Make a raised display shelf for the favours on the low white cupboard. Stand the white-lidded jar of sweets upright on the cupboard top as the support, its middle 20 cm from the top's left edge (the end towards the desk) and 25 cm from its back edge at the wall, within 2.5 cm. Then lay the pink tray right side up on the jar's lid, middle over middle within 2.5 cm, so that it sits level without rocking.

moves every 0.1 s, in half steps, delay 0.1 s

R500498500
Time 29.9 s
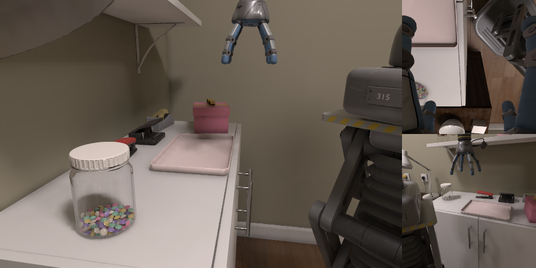C515 R528500410500600500557499418126t500427623i572500623m500572623r428500623e571401376

Ri502500499r498500499
Ri509500496r491500496
Ri512500494r488500494
Ri519500488r481500488
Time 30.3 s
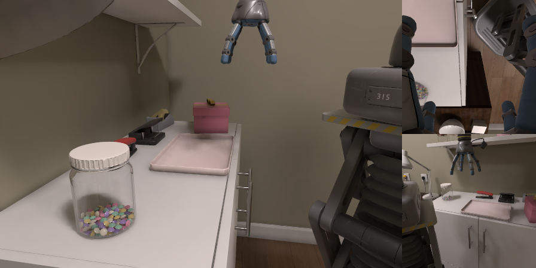C515 R528500410501600500557499418126t500427623i575500622m500572623r425500622e571401376

Ri515500490r485500490
Ri511500492r489500492
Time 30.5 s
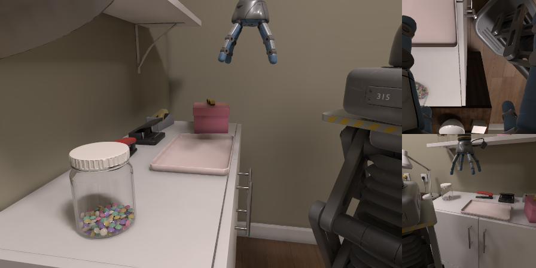C515 R528500410501600500557499418126t500427623i584500618m500572623r416500618e571401376

Ri507500495r493500495
hold
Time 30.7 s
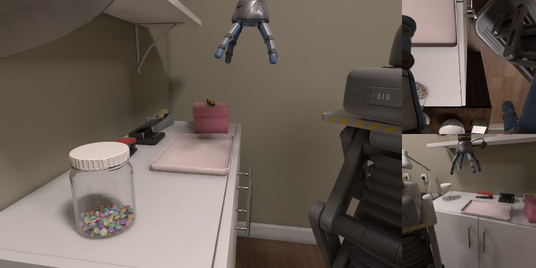C515 R528500410501600500557499418126t500427623i593500612m500572623r407500612e571401376

hold
R491502489500502502500
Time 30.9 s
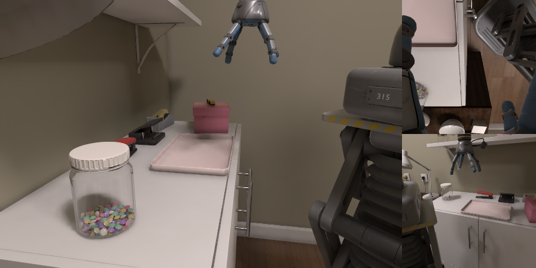C515 R528500410501600500557499418126t500427623i596500609m500572623r404500609e571401376

R476508474498506504500i501500499r499500499
R456516456497510506500
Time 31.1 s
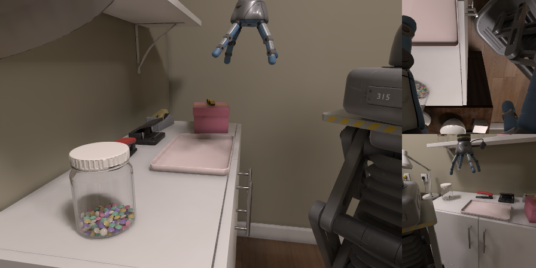C515 R526500408500600499556500417126t500427623i595500610m500572623r405500610e570401376

R439522440497514510500
R428526427497518512500
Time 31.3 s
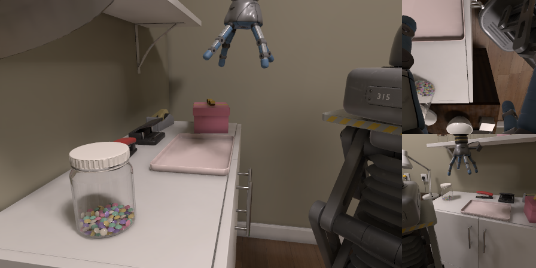C515 R521503403497600499553500415126t500427623i595500610m500572623r405500610e568402375

R427528423495518512500
R425528421495518512500
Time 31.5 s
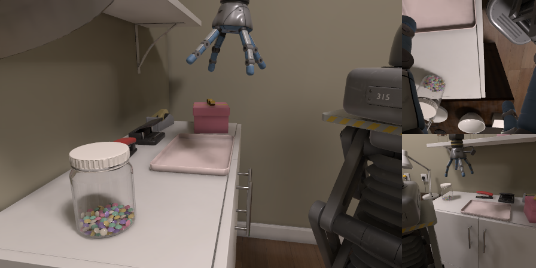C515 R513506395493600498547501412126t500427623i595500610m500572623r405500610e564403373

R423528423495518514500
R423528423495518514500
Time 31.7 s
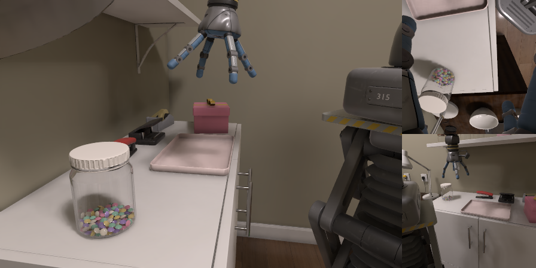C515 R505509386489599497541502409126t500427623i595500610m500572623r405500610e560405371

R425528423495518514500
R425526423495520512500
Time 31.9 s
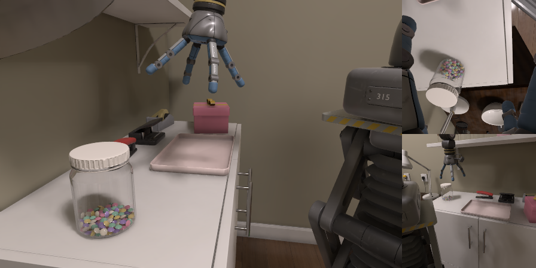C515 R496512378484599496534502406126t500427623i595500610m500572623r405500610e555408368

R423526423495520512500
R425528423495518514500
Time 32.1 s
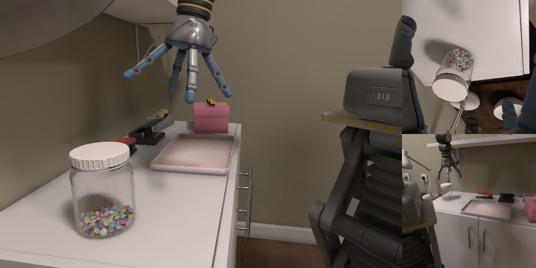C515 R488515370480598496527502404126t500427623i595500610m500572623r405500610e550411365

R427528423495518514500
R432524430495516512500
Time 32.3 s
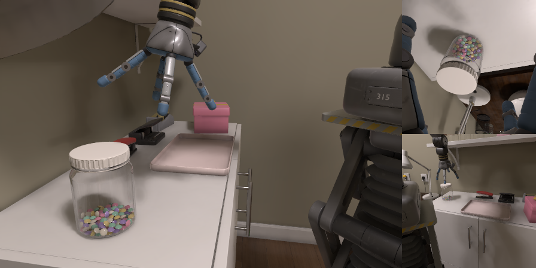C515 R480519361476597496520501402126t500427623i595500610m500572623r405500610e545415361

R439520438497514512500
R450516449497512510500
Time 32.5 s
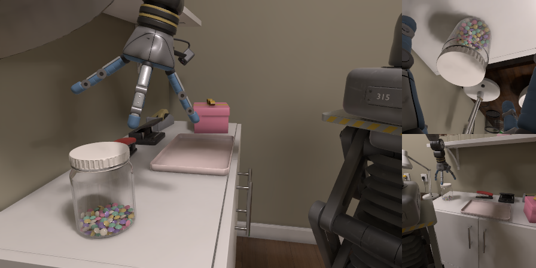C515 R472521354472596497515501401126t500427623i595500610m500572623r405500610e541420357

R463512463497510508500
R478506478
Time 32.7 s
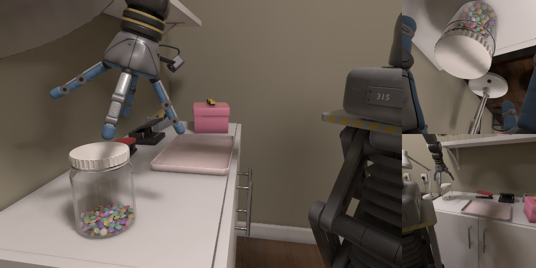C515 R467523348469595497510500401126t500427623i595500610m500572623r405500610e538424354

hold
R500498500
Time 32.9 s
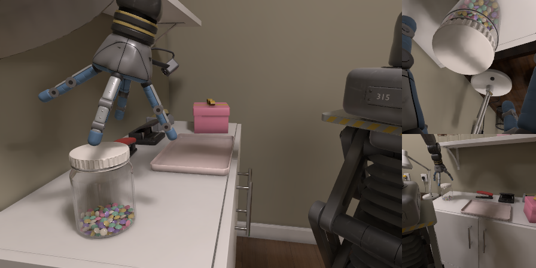C515 R465524346468595497509500400126t500427623i595500610m500572623r405500610e536426352

hold
hold
hold
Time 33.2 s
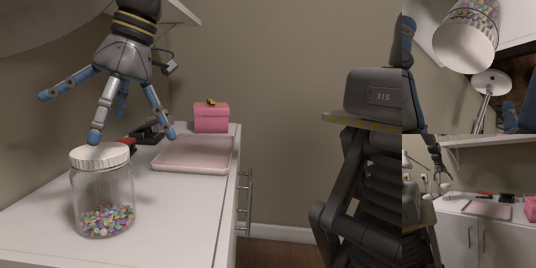C515 R465524346468595497509500400126t500427623i595500610m500572623r405500610e536426352

hold
R502496502
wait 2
R502500502
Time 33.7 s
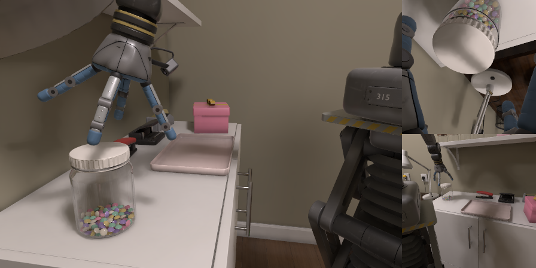C515 R465524346468595497509500400126t500427623i595500610m500572623r405500610e536426352

R494520503
R486540505500502500500
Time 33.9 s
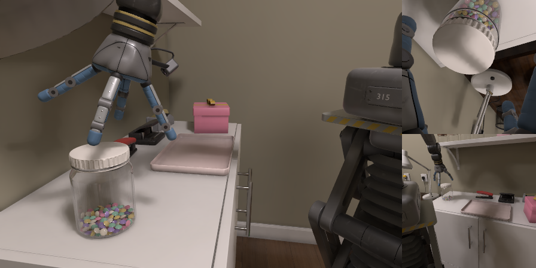C515 R465524346468595497509500400126t500427623i595500610m500572623r405500610e536426352

R482554504
R482556502
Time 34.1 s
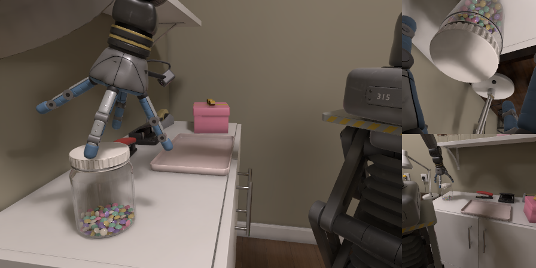C515 R463530347468595498508500400126t500427623i595500610m500572623r405500610e534430352

R486544503
R490530503
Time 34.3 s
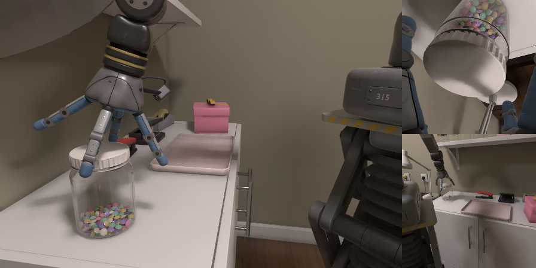C515 R461536347468595498508500400126t500427623i595500610m500572623r405500610e531435352

R496514502
hold
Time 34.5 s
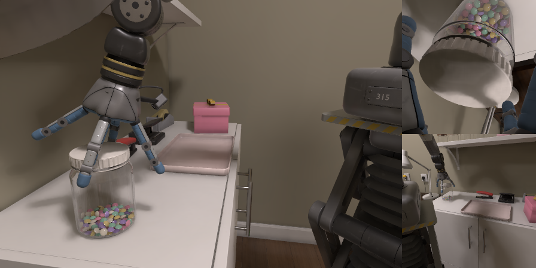C515 R460539347468595498508500400126t500427623i595500610m500572623r405500610e530438352

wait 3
Rt500511500m500488500
Rt500512500
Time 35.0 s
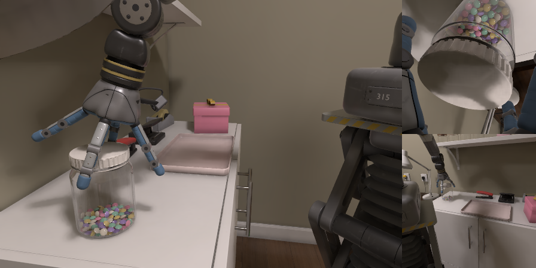C515 R460539347468595498508500400126t500427623i595500610m500572623r405500610e529439352

Rt500511499m500489499
Rt500508499m500490499
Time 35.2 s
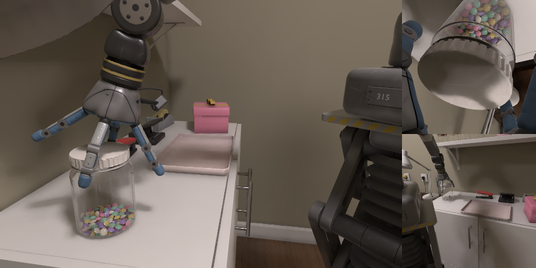C515 R460539347468595498508500400114t500436624i595500610m500563624r405500610e529439352

Rt500506500m500489500
Rt500506500m500488500
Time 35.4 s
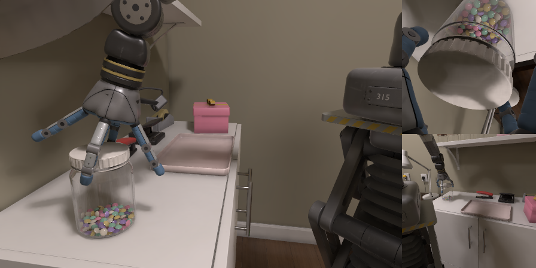C515 R460539347468595498508500400104t500441623i595500610m500558623r405500610e529439352

Rt500506500m500488500
Rt500507500m500488500
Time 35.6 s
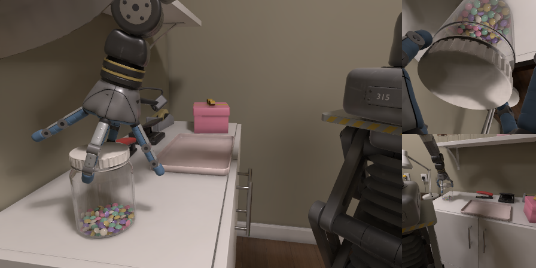C515 R460539347468595498508500400093t500445623i595500610m500551623r405500610e529439352

Rt500507500m500495500
Rt500495500m500495500
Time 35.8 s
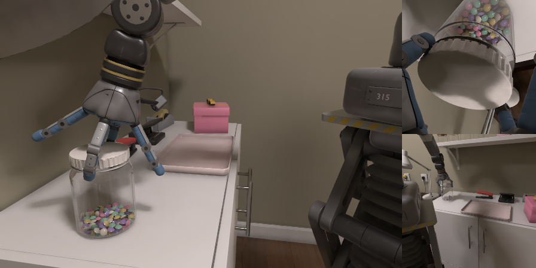C515 R460539347468595498508500400084t500448623i595500610m500544623r405500610e529439352

Rt500501500i501500499m500494499r499500499
Rt500510500i499500501m500483497r501500501
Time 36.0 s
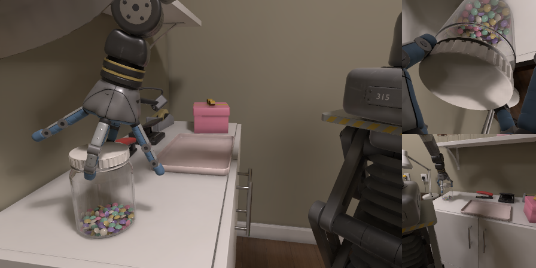C515 R460539347468595498508500400082t500448623i595500610m500543623r405500610e529439352

Rt500520499i496500503m500473493r504500503
Rt500521498i494500505m500473492r506500505
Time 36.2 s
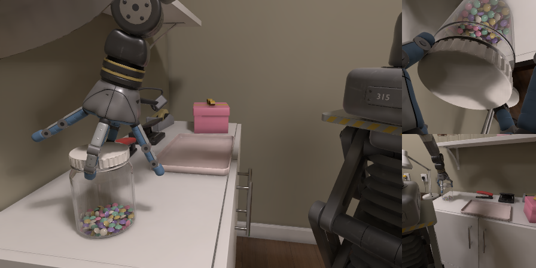C515 R460539347468595498508500400081t500447623i595500610m500541623r405500610e529439352

R504490504500502500500t500522497i494500505m500470491r506500505
R507478511i495500504r505500504
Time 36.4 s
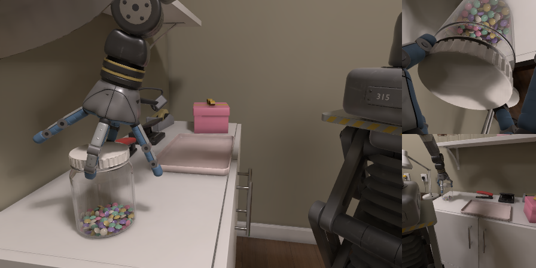C515 R460539347468595497508500400078t500449623i592500613m500541623r408500613e529439352

R518474528500506502500i495500503r505500503
R534482551500512500500
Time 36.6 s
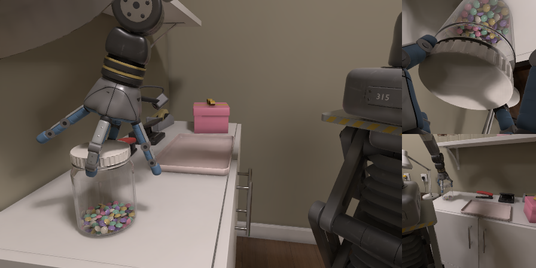C515 R460538348468595498507500400078t500450623i589500615m500541623r411500615e530437353

R542488568500516500500
R544492572500516500500i495500503r505500503
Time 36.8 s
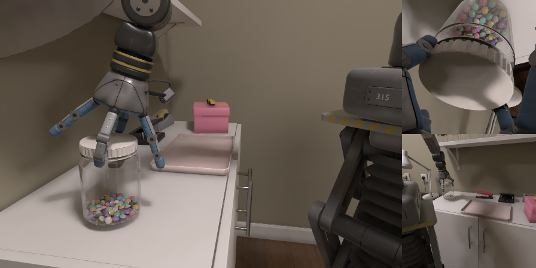C515 R463536353468595499503500400078t500450623i585500617m500541623r415500617e531434355

R540498566500514500500
R533506555500512500500i494500503r506500503
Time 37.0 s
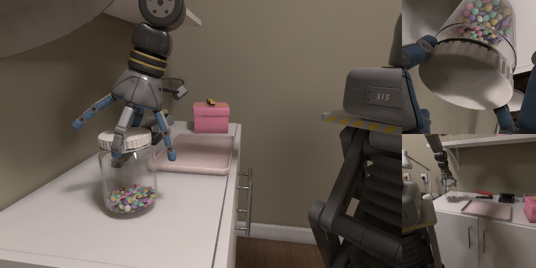C515 R468536361467595501497500400078t500450623i584500617m500541623r416500617e533431359

R525510538500508500500
R514516519
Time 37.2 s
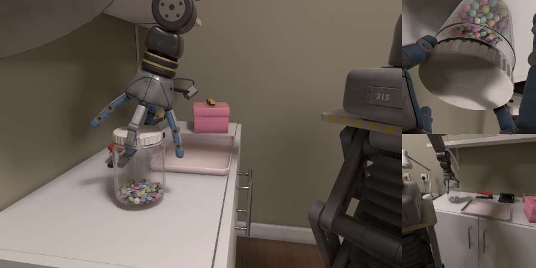C515 R471536367467594502492500400078t500450623i581500620m500541623r419500620e534429362

R505512507500502500500i496500502r504500502
R502504502
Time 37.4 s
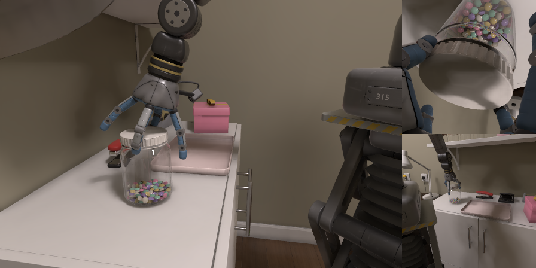C515 R473538369467595503491500400078t500450623i578500621m500541623r422500620e534430363

hold
hold
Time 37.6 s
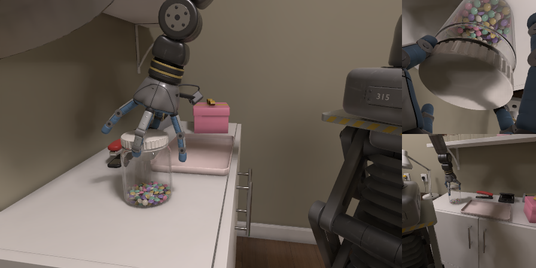C515 R473539369467595503490499400078t500450623i576500622m500541623r424500622e533431363

R502500500t500517499m500473493
Rt500512501m500479497
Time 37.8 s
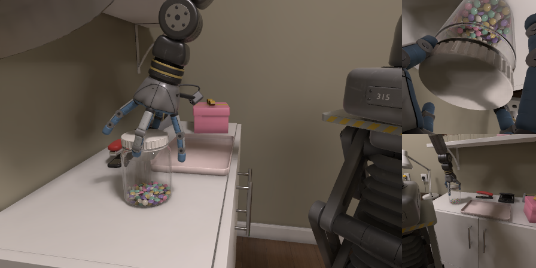C515 R473539369467595503490499400077t500451623i575500622m500541623r425500622e533431363

Rt500501503i499500500m500497503r501500500
Rt500489503i498500501m500519504r502500501
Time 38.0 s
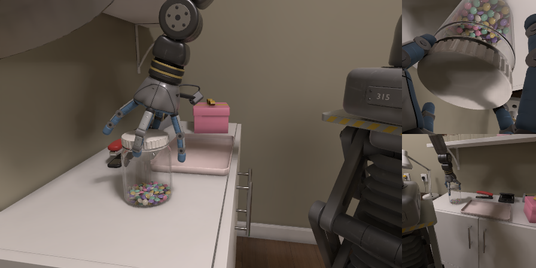C515 R473539369467594503490499400078t500449624i575500622m500540623r425500622e533431363

Rt500481500m500527501
R500502500t500484498m500529497
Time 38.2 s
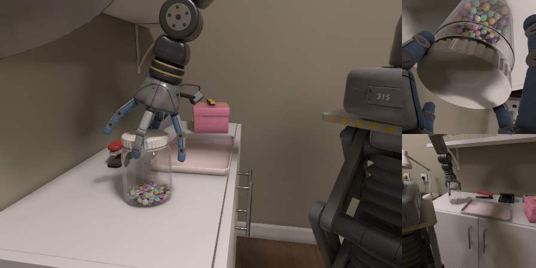C515 R473539369467595503490500400092t500443626i574500623m500549627r426500623e533430363

hold
Rt500495498
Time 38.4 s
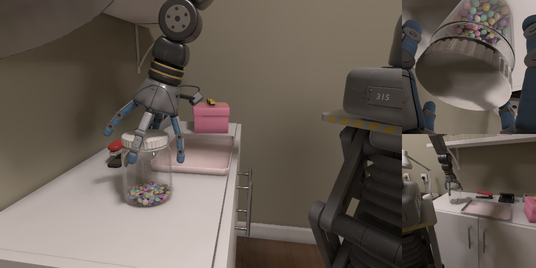C515 R473540369468595503490500400122t500431624i573500623m500566625r427500623e533431363

hold
R504494502
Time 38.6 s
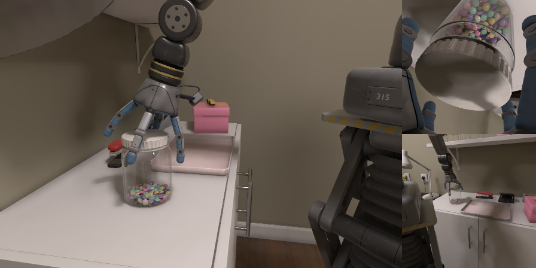C515 R473540369468595503490500400126t500429623i573500623m500571623r427500623e533431363

R508480501
R516460501
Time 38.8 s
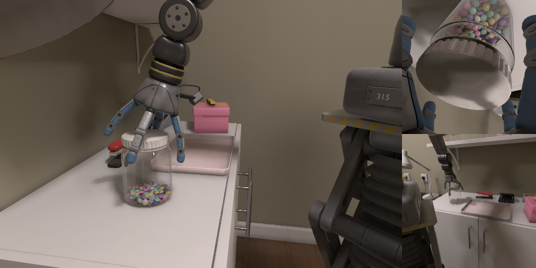C515 R473539369468595503490500400126t500427623i573500623m500572623r427500623e533431363

R528444502500502498500
R539436510500506498500
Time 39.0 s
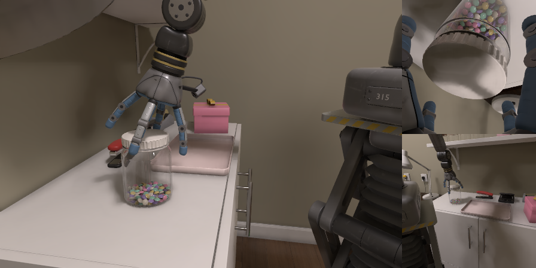C515 R475534369467595503490500400126t500427623i573500623m500572623r427500623e535427363

R549448518498512498500
R554464525496514496500
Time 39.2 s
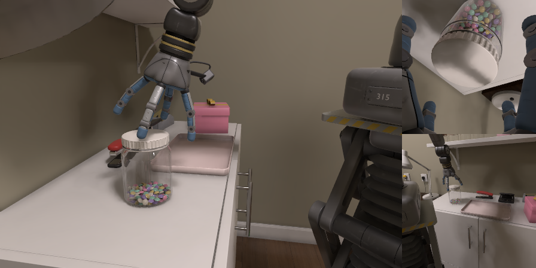C515 R480527370468595504487500401126t500427623i573500623m500572623r427500623e540421363

R548478526496514496500
R538484521496512496500
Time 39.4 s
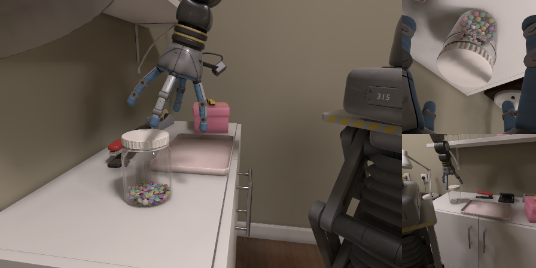C515 R485524373470595504482499402126t500427623i573500623m500572623r427500623e544417364

R521490512
R508496505
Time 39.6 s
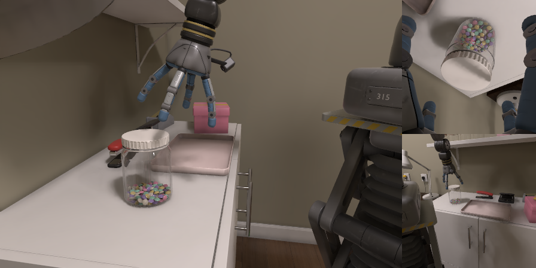C515 R489523375471596504478498402126t500427623i573500623m500572623r427500623e546414365

hold
hold
R512504519498508498500t500505500i494500500m500494500r506500500
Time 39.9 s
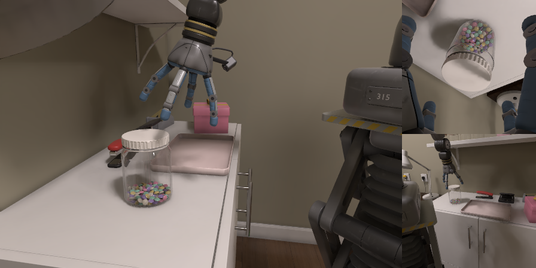C515 R489523375471596504478498402126t500427623i573500623m500572623r427500623e547414366

R527510541496516496500t500513500i488500500m500488500r512500500
R539518564495524493500i489500500m500488500r511500500
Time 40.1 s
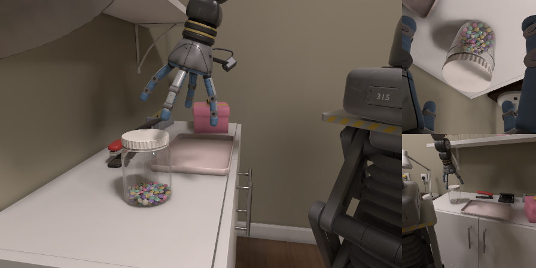C515 R490523377472596504476497403126t500428623i572500623m500571623r428500623e547414366

R547524577495528493500t500510499i490500499m500489499r510500499
R553528585493532491500t500506500i490500500m500489500r510500500
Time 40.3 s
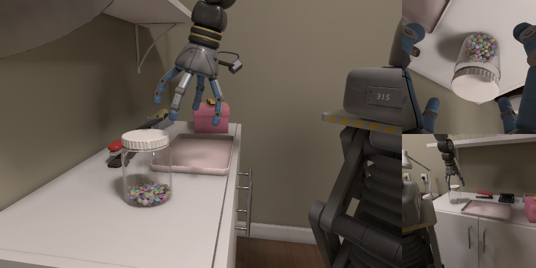C515 R494525383475597505468496405110t500438623i563500624m500562624r437500624e547415370

R554528589493534491500t500505500i489500500m500489500r511500500
R554534589493534491500t500505500i488500500m500488500r512500500
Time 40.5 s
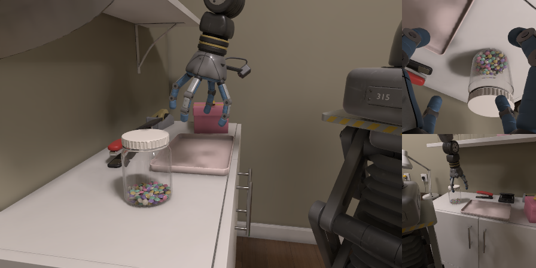C515 R499529392478597505457495410100t500442623i557500623m500556623r443500623e547416375

R554540587495532491500t500506500i489500500m500488500r511500500
R553548585495532491500t500507500i489500500m500488500r511500500
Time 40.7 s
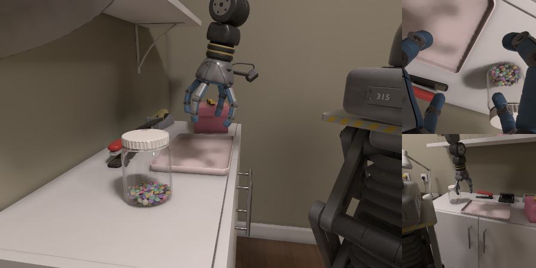C515 R505532401482598504445494416091t500445623i551500623m500549623r449500623e548418382

R549554581495530491500t500508500i488500500m500488500r512500500
R546558574495528491500t500509500i488500500m500494500r512500500
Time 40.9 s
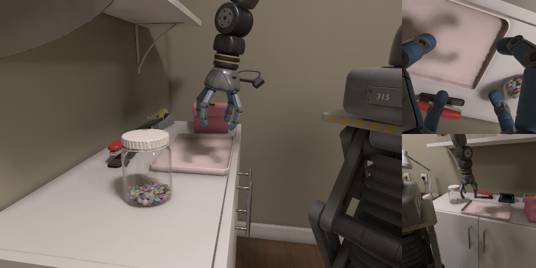C515 R511538410485599504436494424080t500449623i544500623m500542623r456500623e548422388

R542558566495526493500t500509500i495500500m500495500r505500500
R535552555496522496500t500512500i495500500m500496500r505500500
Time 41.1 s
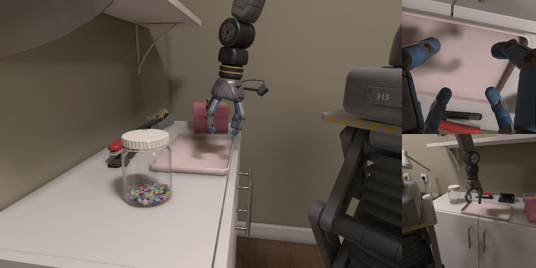C515 R515544419489599503428494431069t500455623i538500624m500536623r462500623e548428395

R530546545496518496500t500503500i494500499m500495499r505500499
R523536534498512496500t500512497i478500493m500479493r522500493
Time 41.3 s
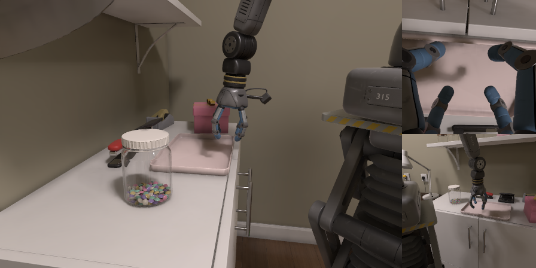C515 R519550425491600502422494438061t500461623i535500624m500535623r465500624e549433400

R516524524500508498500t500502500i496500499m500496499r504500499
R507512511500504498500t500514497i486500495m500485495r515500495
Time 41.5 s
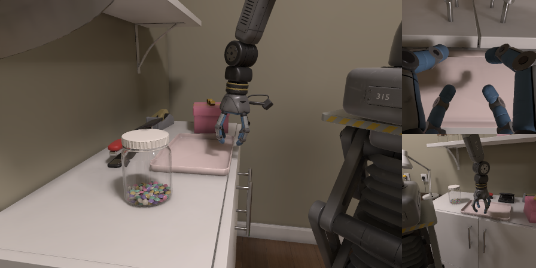C515 R522554429493600501419494442052t500464623i528500622m500529622r471500622e549438404

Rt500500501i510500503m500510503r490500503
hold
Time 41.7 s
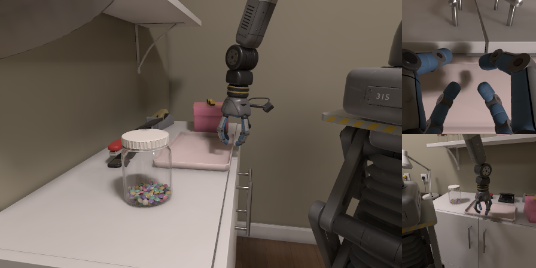C515 R523556430493600501418495443041t500469622i523500621m500523621r477500621e549439405

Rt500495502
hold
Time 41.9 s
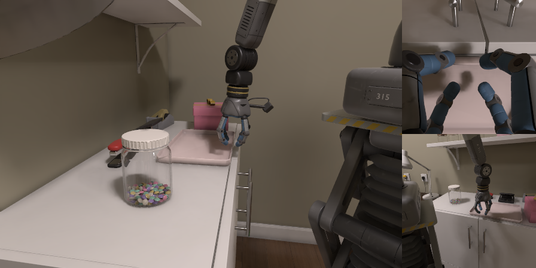C515 R523556430493600501418495443044t500470622i527500622m500527622r473500622e549439405

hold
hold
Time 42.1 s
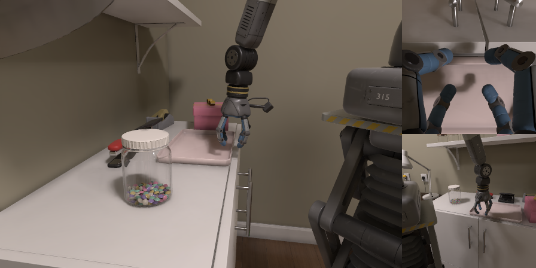C515 R523556430493600501418495443051t500468623i532500623m500532623r468500623e549439405

R500498498
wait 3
R504496518
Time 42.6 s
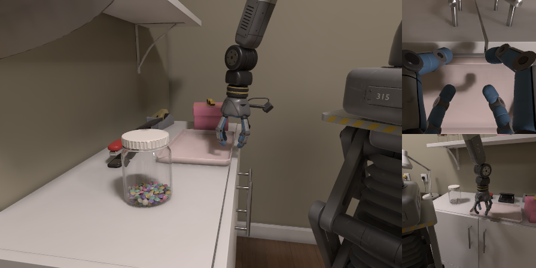C515 R523556430493600501418495443052t500468623i532500623m500532623r468500623e549439405

R508496541
R511496559
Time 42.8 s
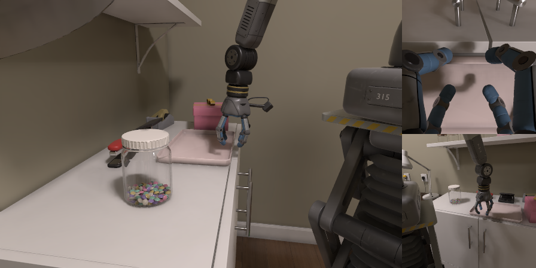C515 R523556433493600501418495443052t500468623i532500623m500532623r468500623e550440405

R510500565
R508516551
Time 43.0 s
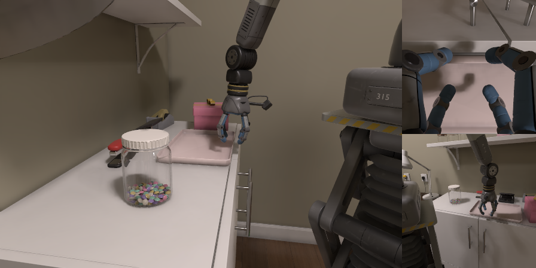C515 R524556439493600501418495443052t500468623i532500623m500532623r468500623e552441408

R505532529
R503532510
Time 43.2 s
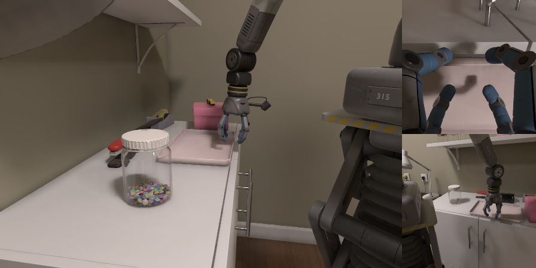C515 R525558444493600501418495443052t500468623i532500623m500532623r468500623e553445410

R502524502
R500512498
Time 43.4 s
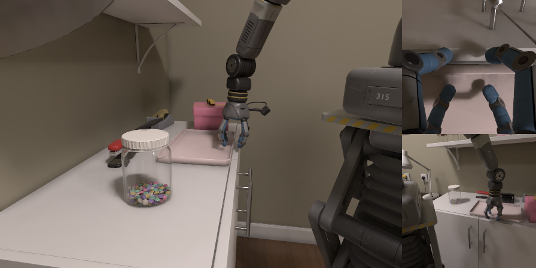C515 R525562445493600501418495443052t500468623i532500623m500532623r468500623e553449412

hold
hold
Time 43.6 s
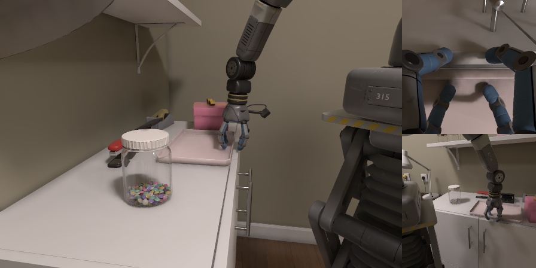C515 R525563445493600501418495443052t500468623i532500623m500532623r468500623e553451412

hold
Rt500505500i495500500m500495500r505500500
hold
Rt500505500i495500500r505500500
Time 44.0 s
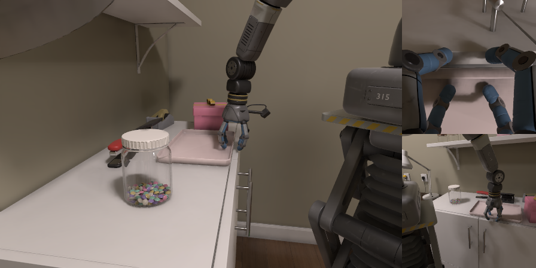C515 R525563445493600501418495443050t500468623i531500623m500532623r468500623e553451412

Rt500505500i495500500m500495500r505500500
Rt500505500i495500500m500495500r505500500
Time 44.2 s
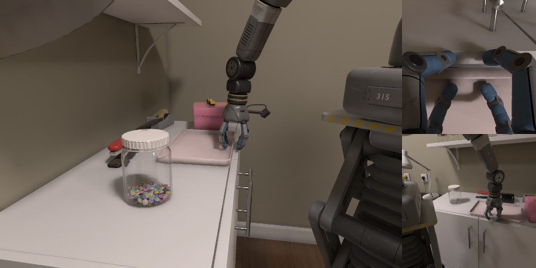C515 R525563445493600501418495443043t500472623i528500623m500528623r472500623e553451412

Rt500505500i495500500m500495500r505500500
Rt500505500i495500500m500495500r505500500
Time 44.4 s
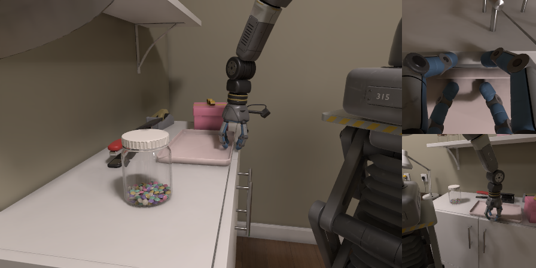C515 R525563445493600501418495443037t500475623i525500623m500526623r475500623e553450412

Rt500505500i495500500m500495500r505500500
Rt500505500i495500500m500495500r505500500
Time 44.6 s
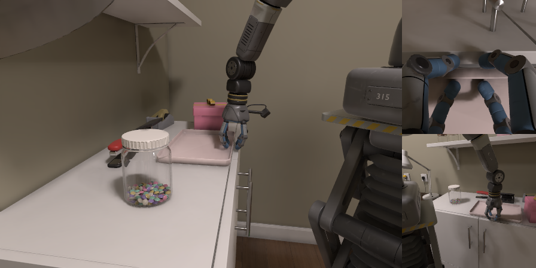C515 R525563445493600501418495443032t500478623i522500623m500523623r477500623e553450412

Rt500505500i495500500m500495500r505500500
Rt500505500i495500500m500495500r505500500
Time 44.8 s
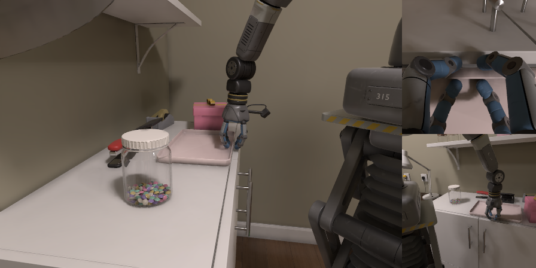C515 R525563445493600501418495443026t500481623i520500623m500520623r480500623e553450412

Rt500505500i494500500m500495500r506500500
Rt500505500i494500500m500495500r506500500
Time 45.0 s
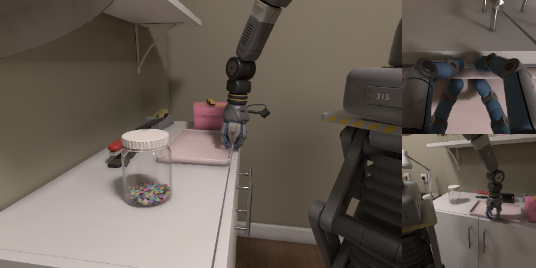C515 R525563445493600501418495443020t500484623i517500623m500518623r483500623e553450412

Rt500505500i494500500m500495500r506500500
Rt500505500i494500500m500495500r506500500
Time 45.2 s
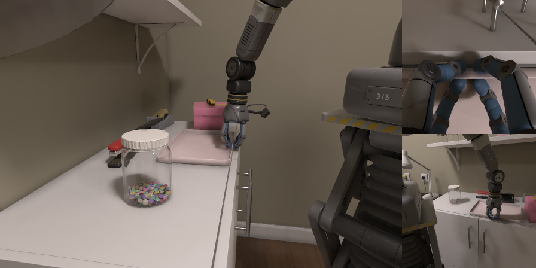C515 R525563445493600501418495443015t500487623i514500624m500515623r486500624e553450412

Rt500506500i494500500m500494500r506500500
R500498500t500501499i494500499m500494499r502500499
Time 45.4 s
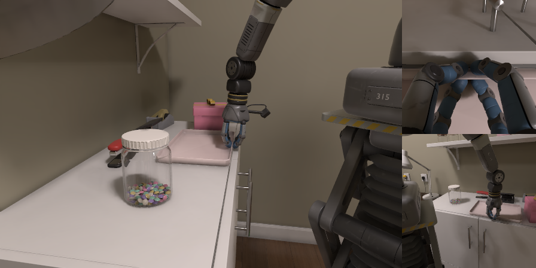C515 R525563445493600501418495443009t500490624i511500624m500512623r489500624e553450412

Rt500502499i497500498m500498499r503500498
Rt500513491i481500487m500482488r520500487
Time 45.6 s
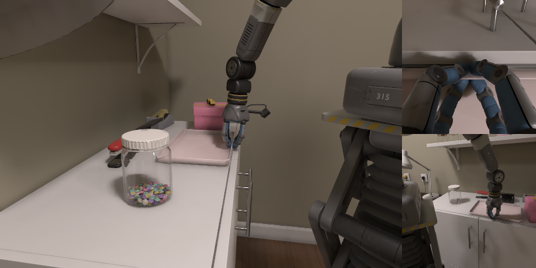C515 R525563445493600501418495443007t500491624i509500624m500510624r490500624e553450412

Rt500524483i468500473m500469475r534500473
Rt500530475i462500461m500462463r540500461
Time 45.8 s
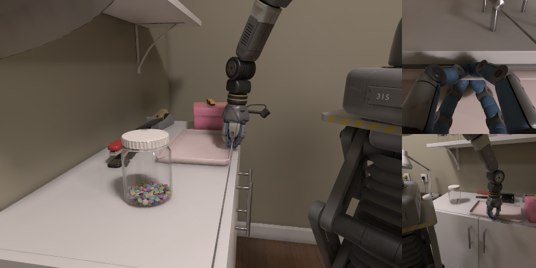C515 R525563445493600501418495443003t500493623i508500623m500509623r491500623e553451412

Rt500528476m500464464r538500462
R502488500t500527477m500465465r537500463
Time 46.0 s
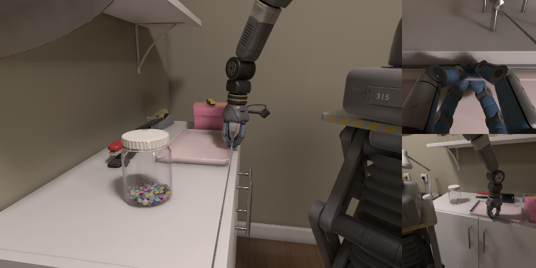C515 R525563445494600501418495443001t500494622i507500623m500508622r493500622e553451412

R500472498
R499452492500500502500
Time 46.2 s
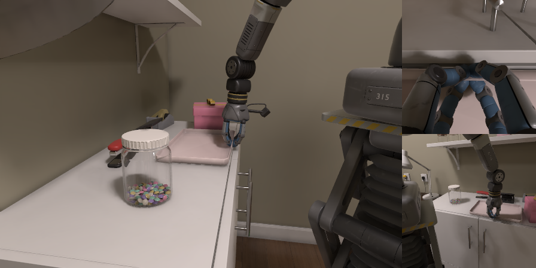C515 R525562445494600501418495443000t500494622i507500623m500508622r493500622e553450412

R496430482
R493412471
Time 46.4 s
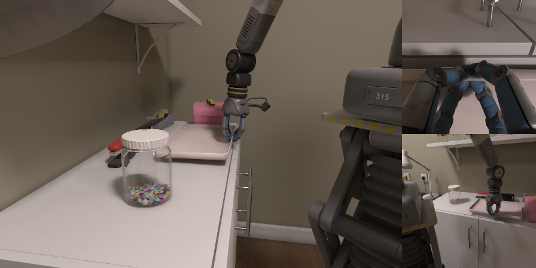C515 R525556444493600501418495443000t500494622i507500623m500508622r493500622e553446411

R487402461500500502500
R484400450498500504500
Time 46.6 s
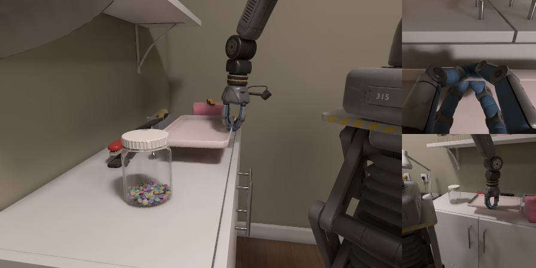C515 R524547441493600501418495443000t500494622i507500623m500508622r493500622e554438408

R483404442
R478418430
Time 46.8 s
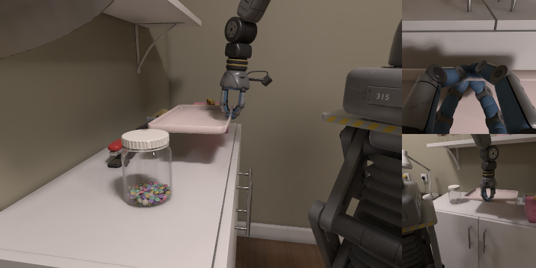C515 R522536435492600500418494443000t500494622i507500623m500508622r493500622e555429403

R471436415
R466454405498500502500
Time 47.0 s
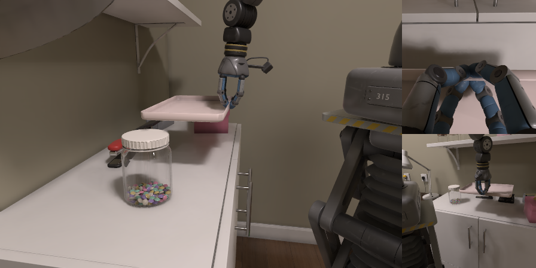C515 R519528427492600500418494443000t500494622i507500623m500508622r493500622e556421396

R465472398
R465486394
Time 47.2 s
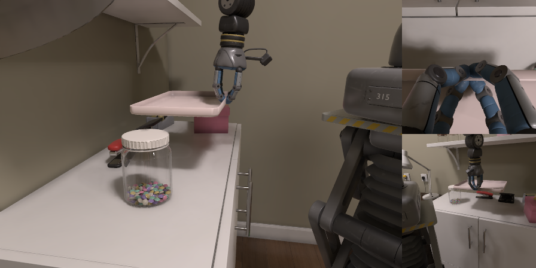C515 R515524417492600500418493443000t500494622i507500623m500508622r493500622e555416390

R465494393498500504500
R465498394
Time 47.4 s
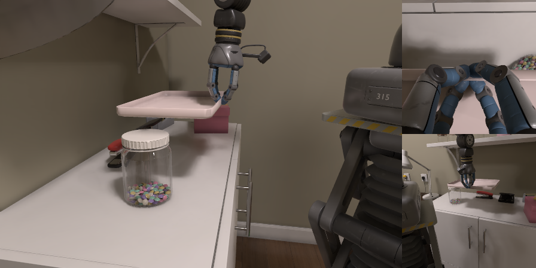C515 R512523405492600500418493443000t500494622i507500623m500508622r493500622e554414384

R465498394
R465500396
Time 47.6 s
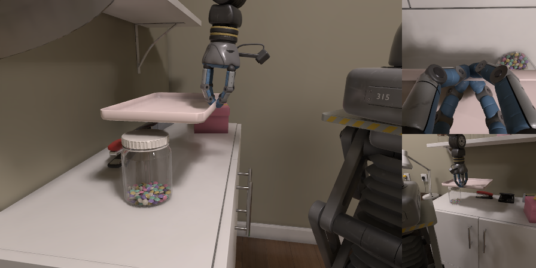C515 R508523394491600500418492444000t500494622i507500623m500508622r493500622e552413378

R467502401
R472508411
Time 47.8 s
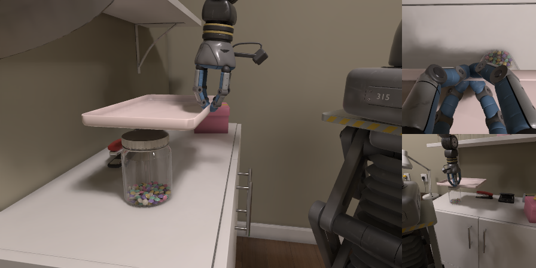C515 R504524383491600500418492444000t500494622i507500623m500508622r493500622e550412372

R477514426
R481514444
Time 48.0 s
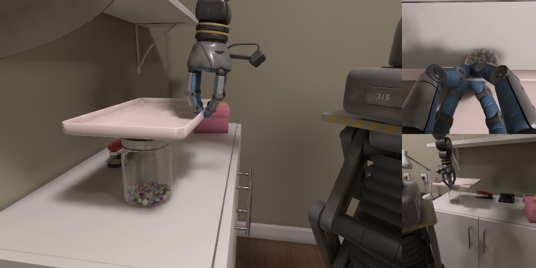C515 R501525373491600500418492444000t500494622i507500623m500508622r493500622e548413367

R485512461
R494508477
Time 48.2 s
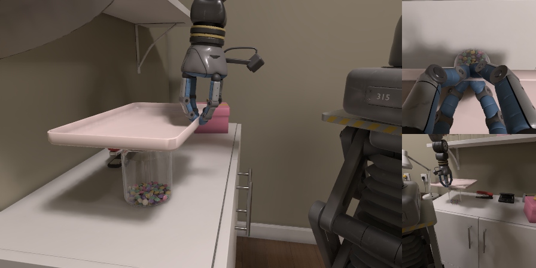C515 R499527368491600500418492443000t500494622i507500623m500508622r493500622e546415364

R499502492
hold
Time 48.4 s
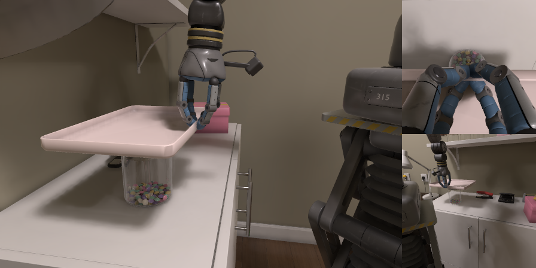C515 R498528366491600499418492443000t500494622i507500623m500508622r493500622e544416362

Rt500526478i462500460
R502496502500500504500
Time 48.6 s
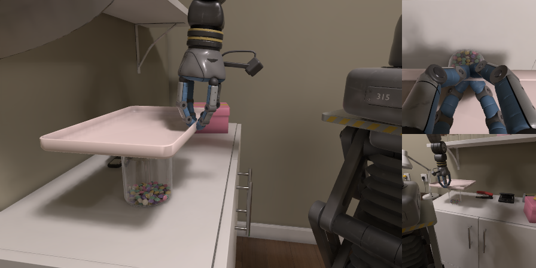C515 R498528366491600499418492443000t500494622i507500623m500508622r493500622e544416362

hold
R502496500
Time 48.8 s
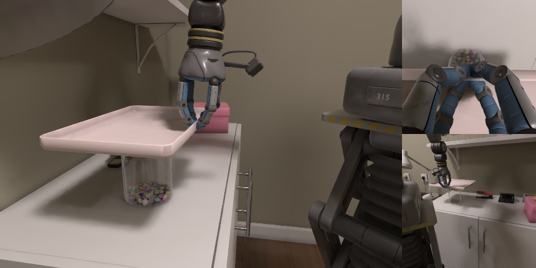C515 R498528366490599499418491444000t500494622i507500623m500508622r493500622e544416362

hold
hold
hold
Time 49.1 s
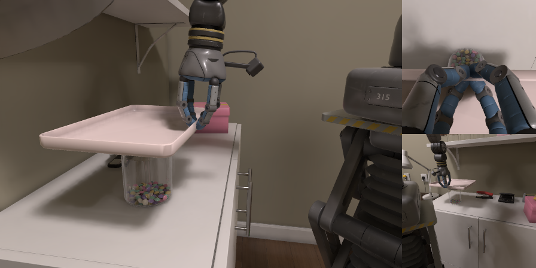C515 R498528366490599499418491443000t500494622i507500623m500508622r493500622e545415362

R502496502
hold
R502498502
R502498502
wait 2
R502500500500500500500
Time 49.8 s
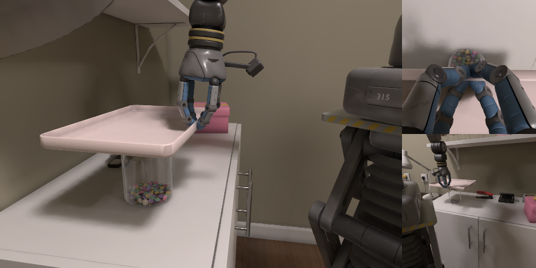C515 R498528366490599499418491444000t500494622i507500623m500508622r493500622e545416362

R504504498502500500500
R504506498502500500500
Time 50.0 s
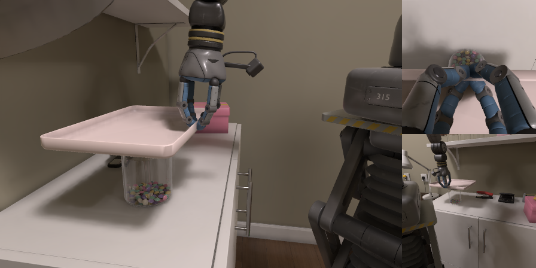C515 R498528366490600499418492444000t500494622i507500623m500508622r493500622e544416362

R502506498
R502506500
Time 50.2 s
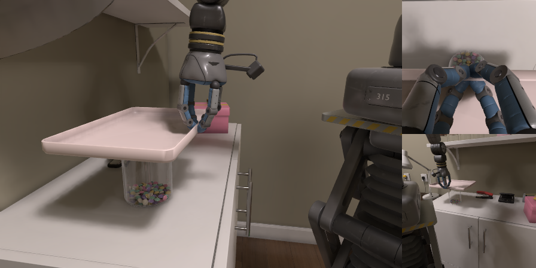C515 R499529365491600500418492443000t500494622i507500623m500508622r493500622e544416362

R502506500
R502506500
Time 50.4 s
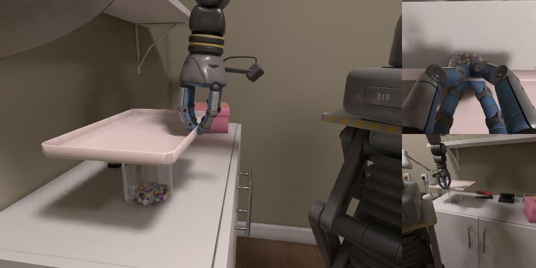C515 R499530365491600500418492443000t500494622i507500623m500508622r493500622e543417362

R500506500
R502496500
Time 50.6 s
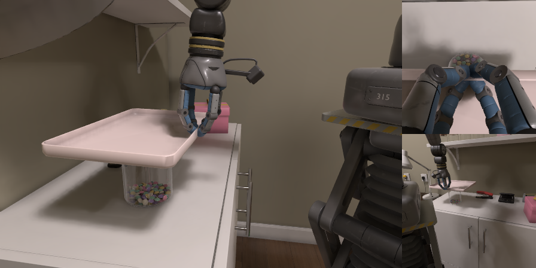C515 R499531365491600500418492443000t500494622i507500623m500508622r493500622e543417362

hold
hold
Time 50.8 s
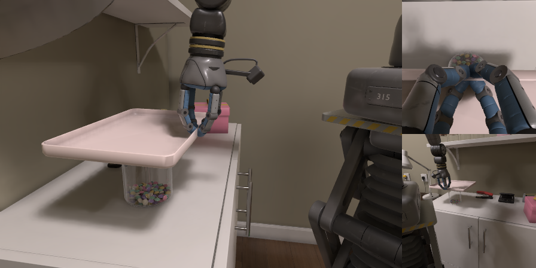C515 R499531365490600500418492443000t500494622i507500623m500508622r493500622e543417362

hold
hold
hold
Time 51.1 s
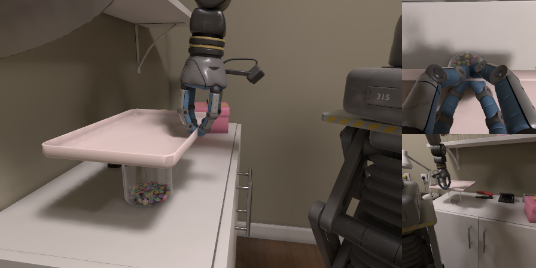C515 R499531365491600500418492443000t500494622i507500623m500508622r493500622e543417362

R500498502500500500500t500520485i468499472m501470475r530499475
Rt500507496i487500493m500488494r512500494
Rt500499500i501500500m500501500r499500500
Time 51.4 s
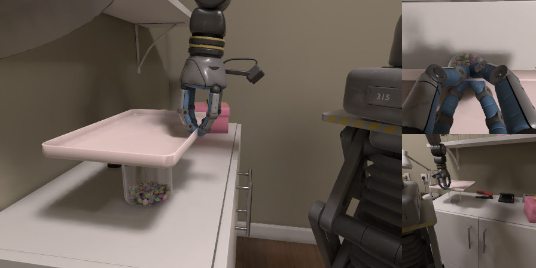C515 R499531365491600500418492443001t500494622i507500623m500508622r493500622e543417362

Rt500497500i503500500m500503500r497500500
Rt500496499i505500499m500505499r496500499
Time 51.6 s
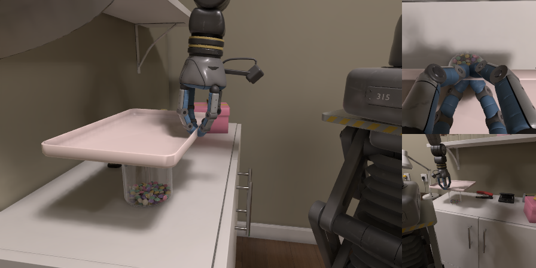C515 R499531365491600500418492443003t500492623i508500623m500509623r491500623e543417362

Rt500483499i518500499m500518499r483500499
Rt500474499i530500498m500530499r471500498
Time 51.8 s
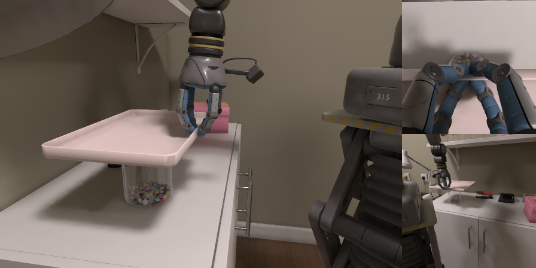C515 R499531365491600500418492443007t500490622i510500623m500511622r490500623e543417362

Rt500476500i524500500m500523500r475500499
Rt500488501i513500501m500512501r486500501
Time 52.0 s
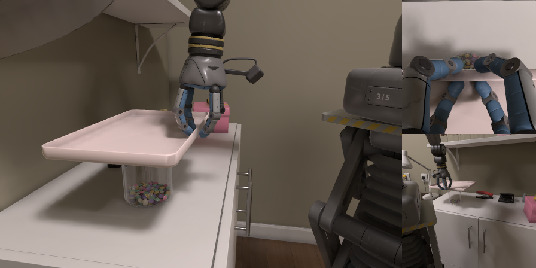C515 R499531365491600500418492443033t500477622i522500622m500523622r478500622e543417362

Ri503500501m500502501r497500501
Rt500501501
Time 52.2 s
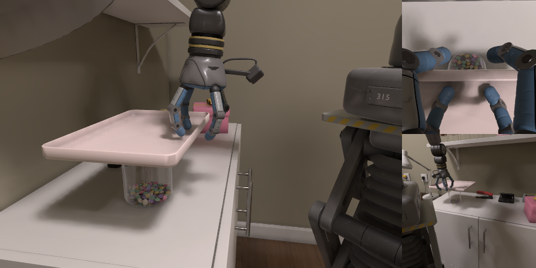C515 R499531365491600500418492443057t500465622i535500622m500535622r465500622e543417362

hold
R502496500
R502484500
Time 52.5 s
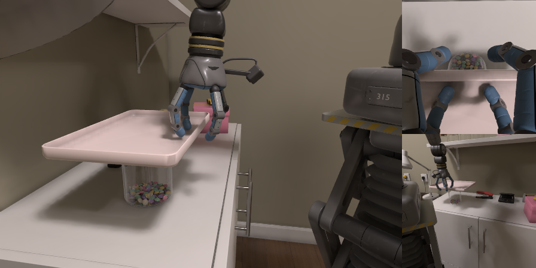C515 R499531365491600500418492443056t500466623i535500623m500535623r465500623e543417362

R504470500
R508450501
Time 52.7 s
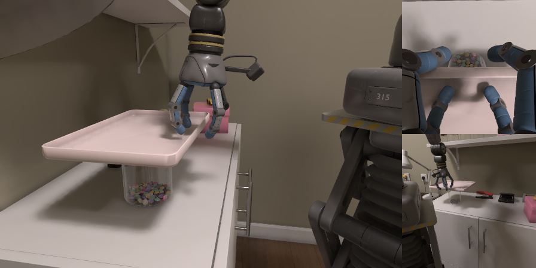C515 R499529365491600500418492443056t500466623i535500623m500535623r466500623e543417362

R518436498
R539434493
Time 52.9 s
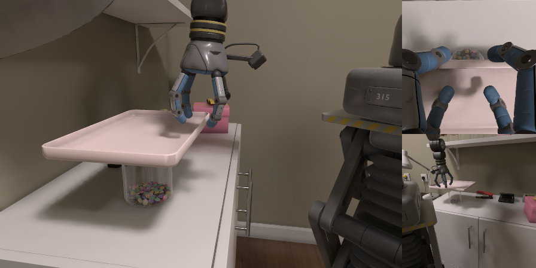C515 R500523365491600500418492443055t500466623i535500623m500535623r466500623e546414361

R559438489
R563448488
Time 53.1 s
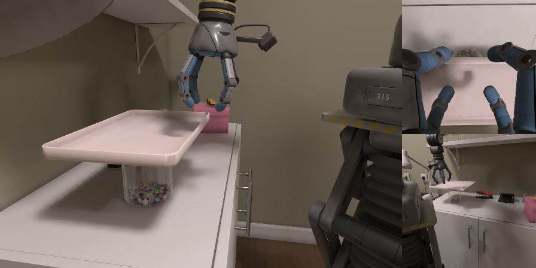C515 R504516364490600500418492443055t500466623i535500623m500535623r466500623e553409361

R557458489
R547468492
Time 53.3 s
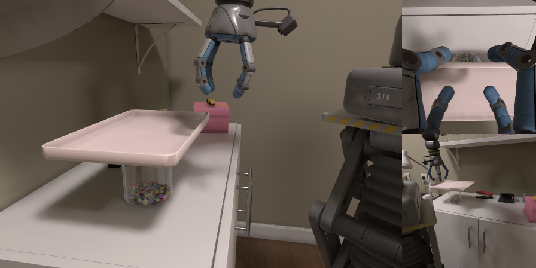C515 R511511363490600500418492443055t500466623i535500623m500535623r466500623e560404360

R535476495500500498500
R518488498
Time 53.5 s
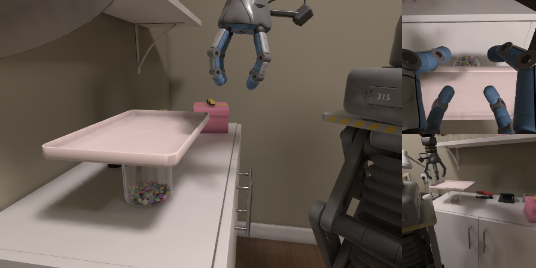C515 R516508362490600500418492443055t500466623i535500623m500535623r466500623e566401359

hold
hold
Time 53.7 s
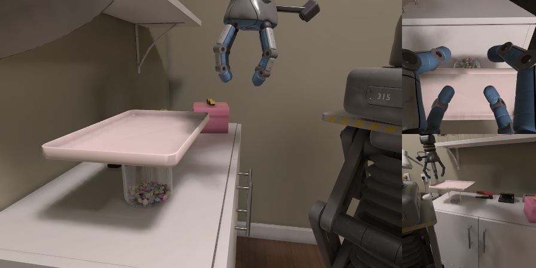C515 R517507362491600500418493443055t500466623i535500623m500535623r466500623e568400359

hold
hold
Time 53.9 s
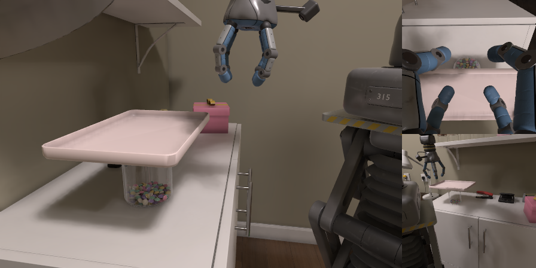C515 R517507362491600500418493443055t500466623i535500623m500535623r466500623e568400359

hold
hold
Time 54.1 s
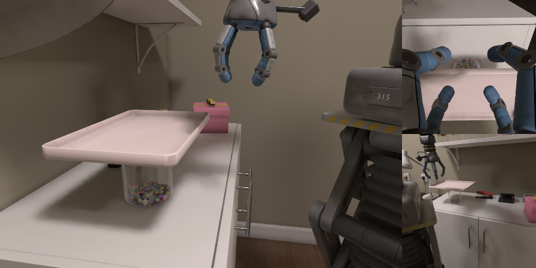C515 R517507362491600500418493443055t500466623i535500623m500535623r466500623e568400359

hold
hold
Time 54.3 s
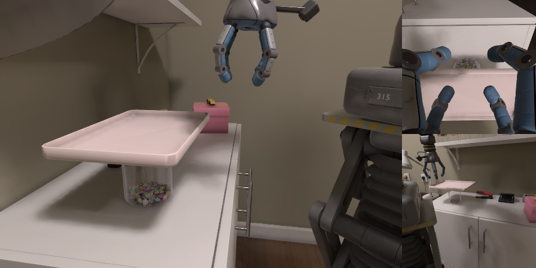C515 R517507362491600500418493443055t500466623i535500623m500535623r466500623e568400359

hold
hold
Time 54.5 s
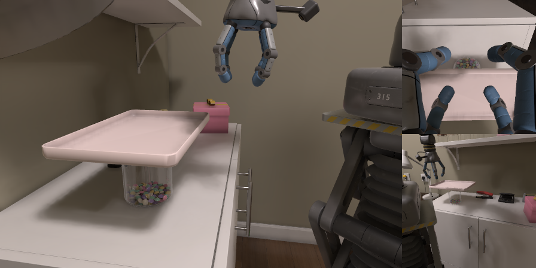C515 R517507362491600500418493443055t500466623i535500623m500535623r466500623e568400359

hold
hold
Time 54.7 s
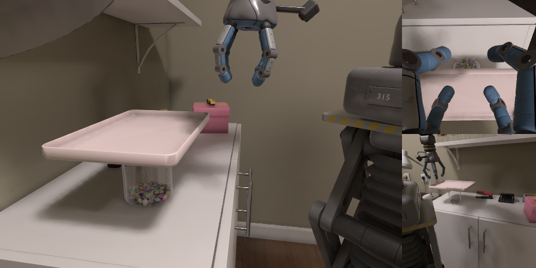C515 R517507362491600500418493443055t500466623i535500623m500535623r466500623e568400359

done
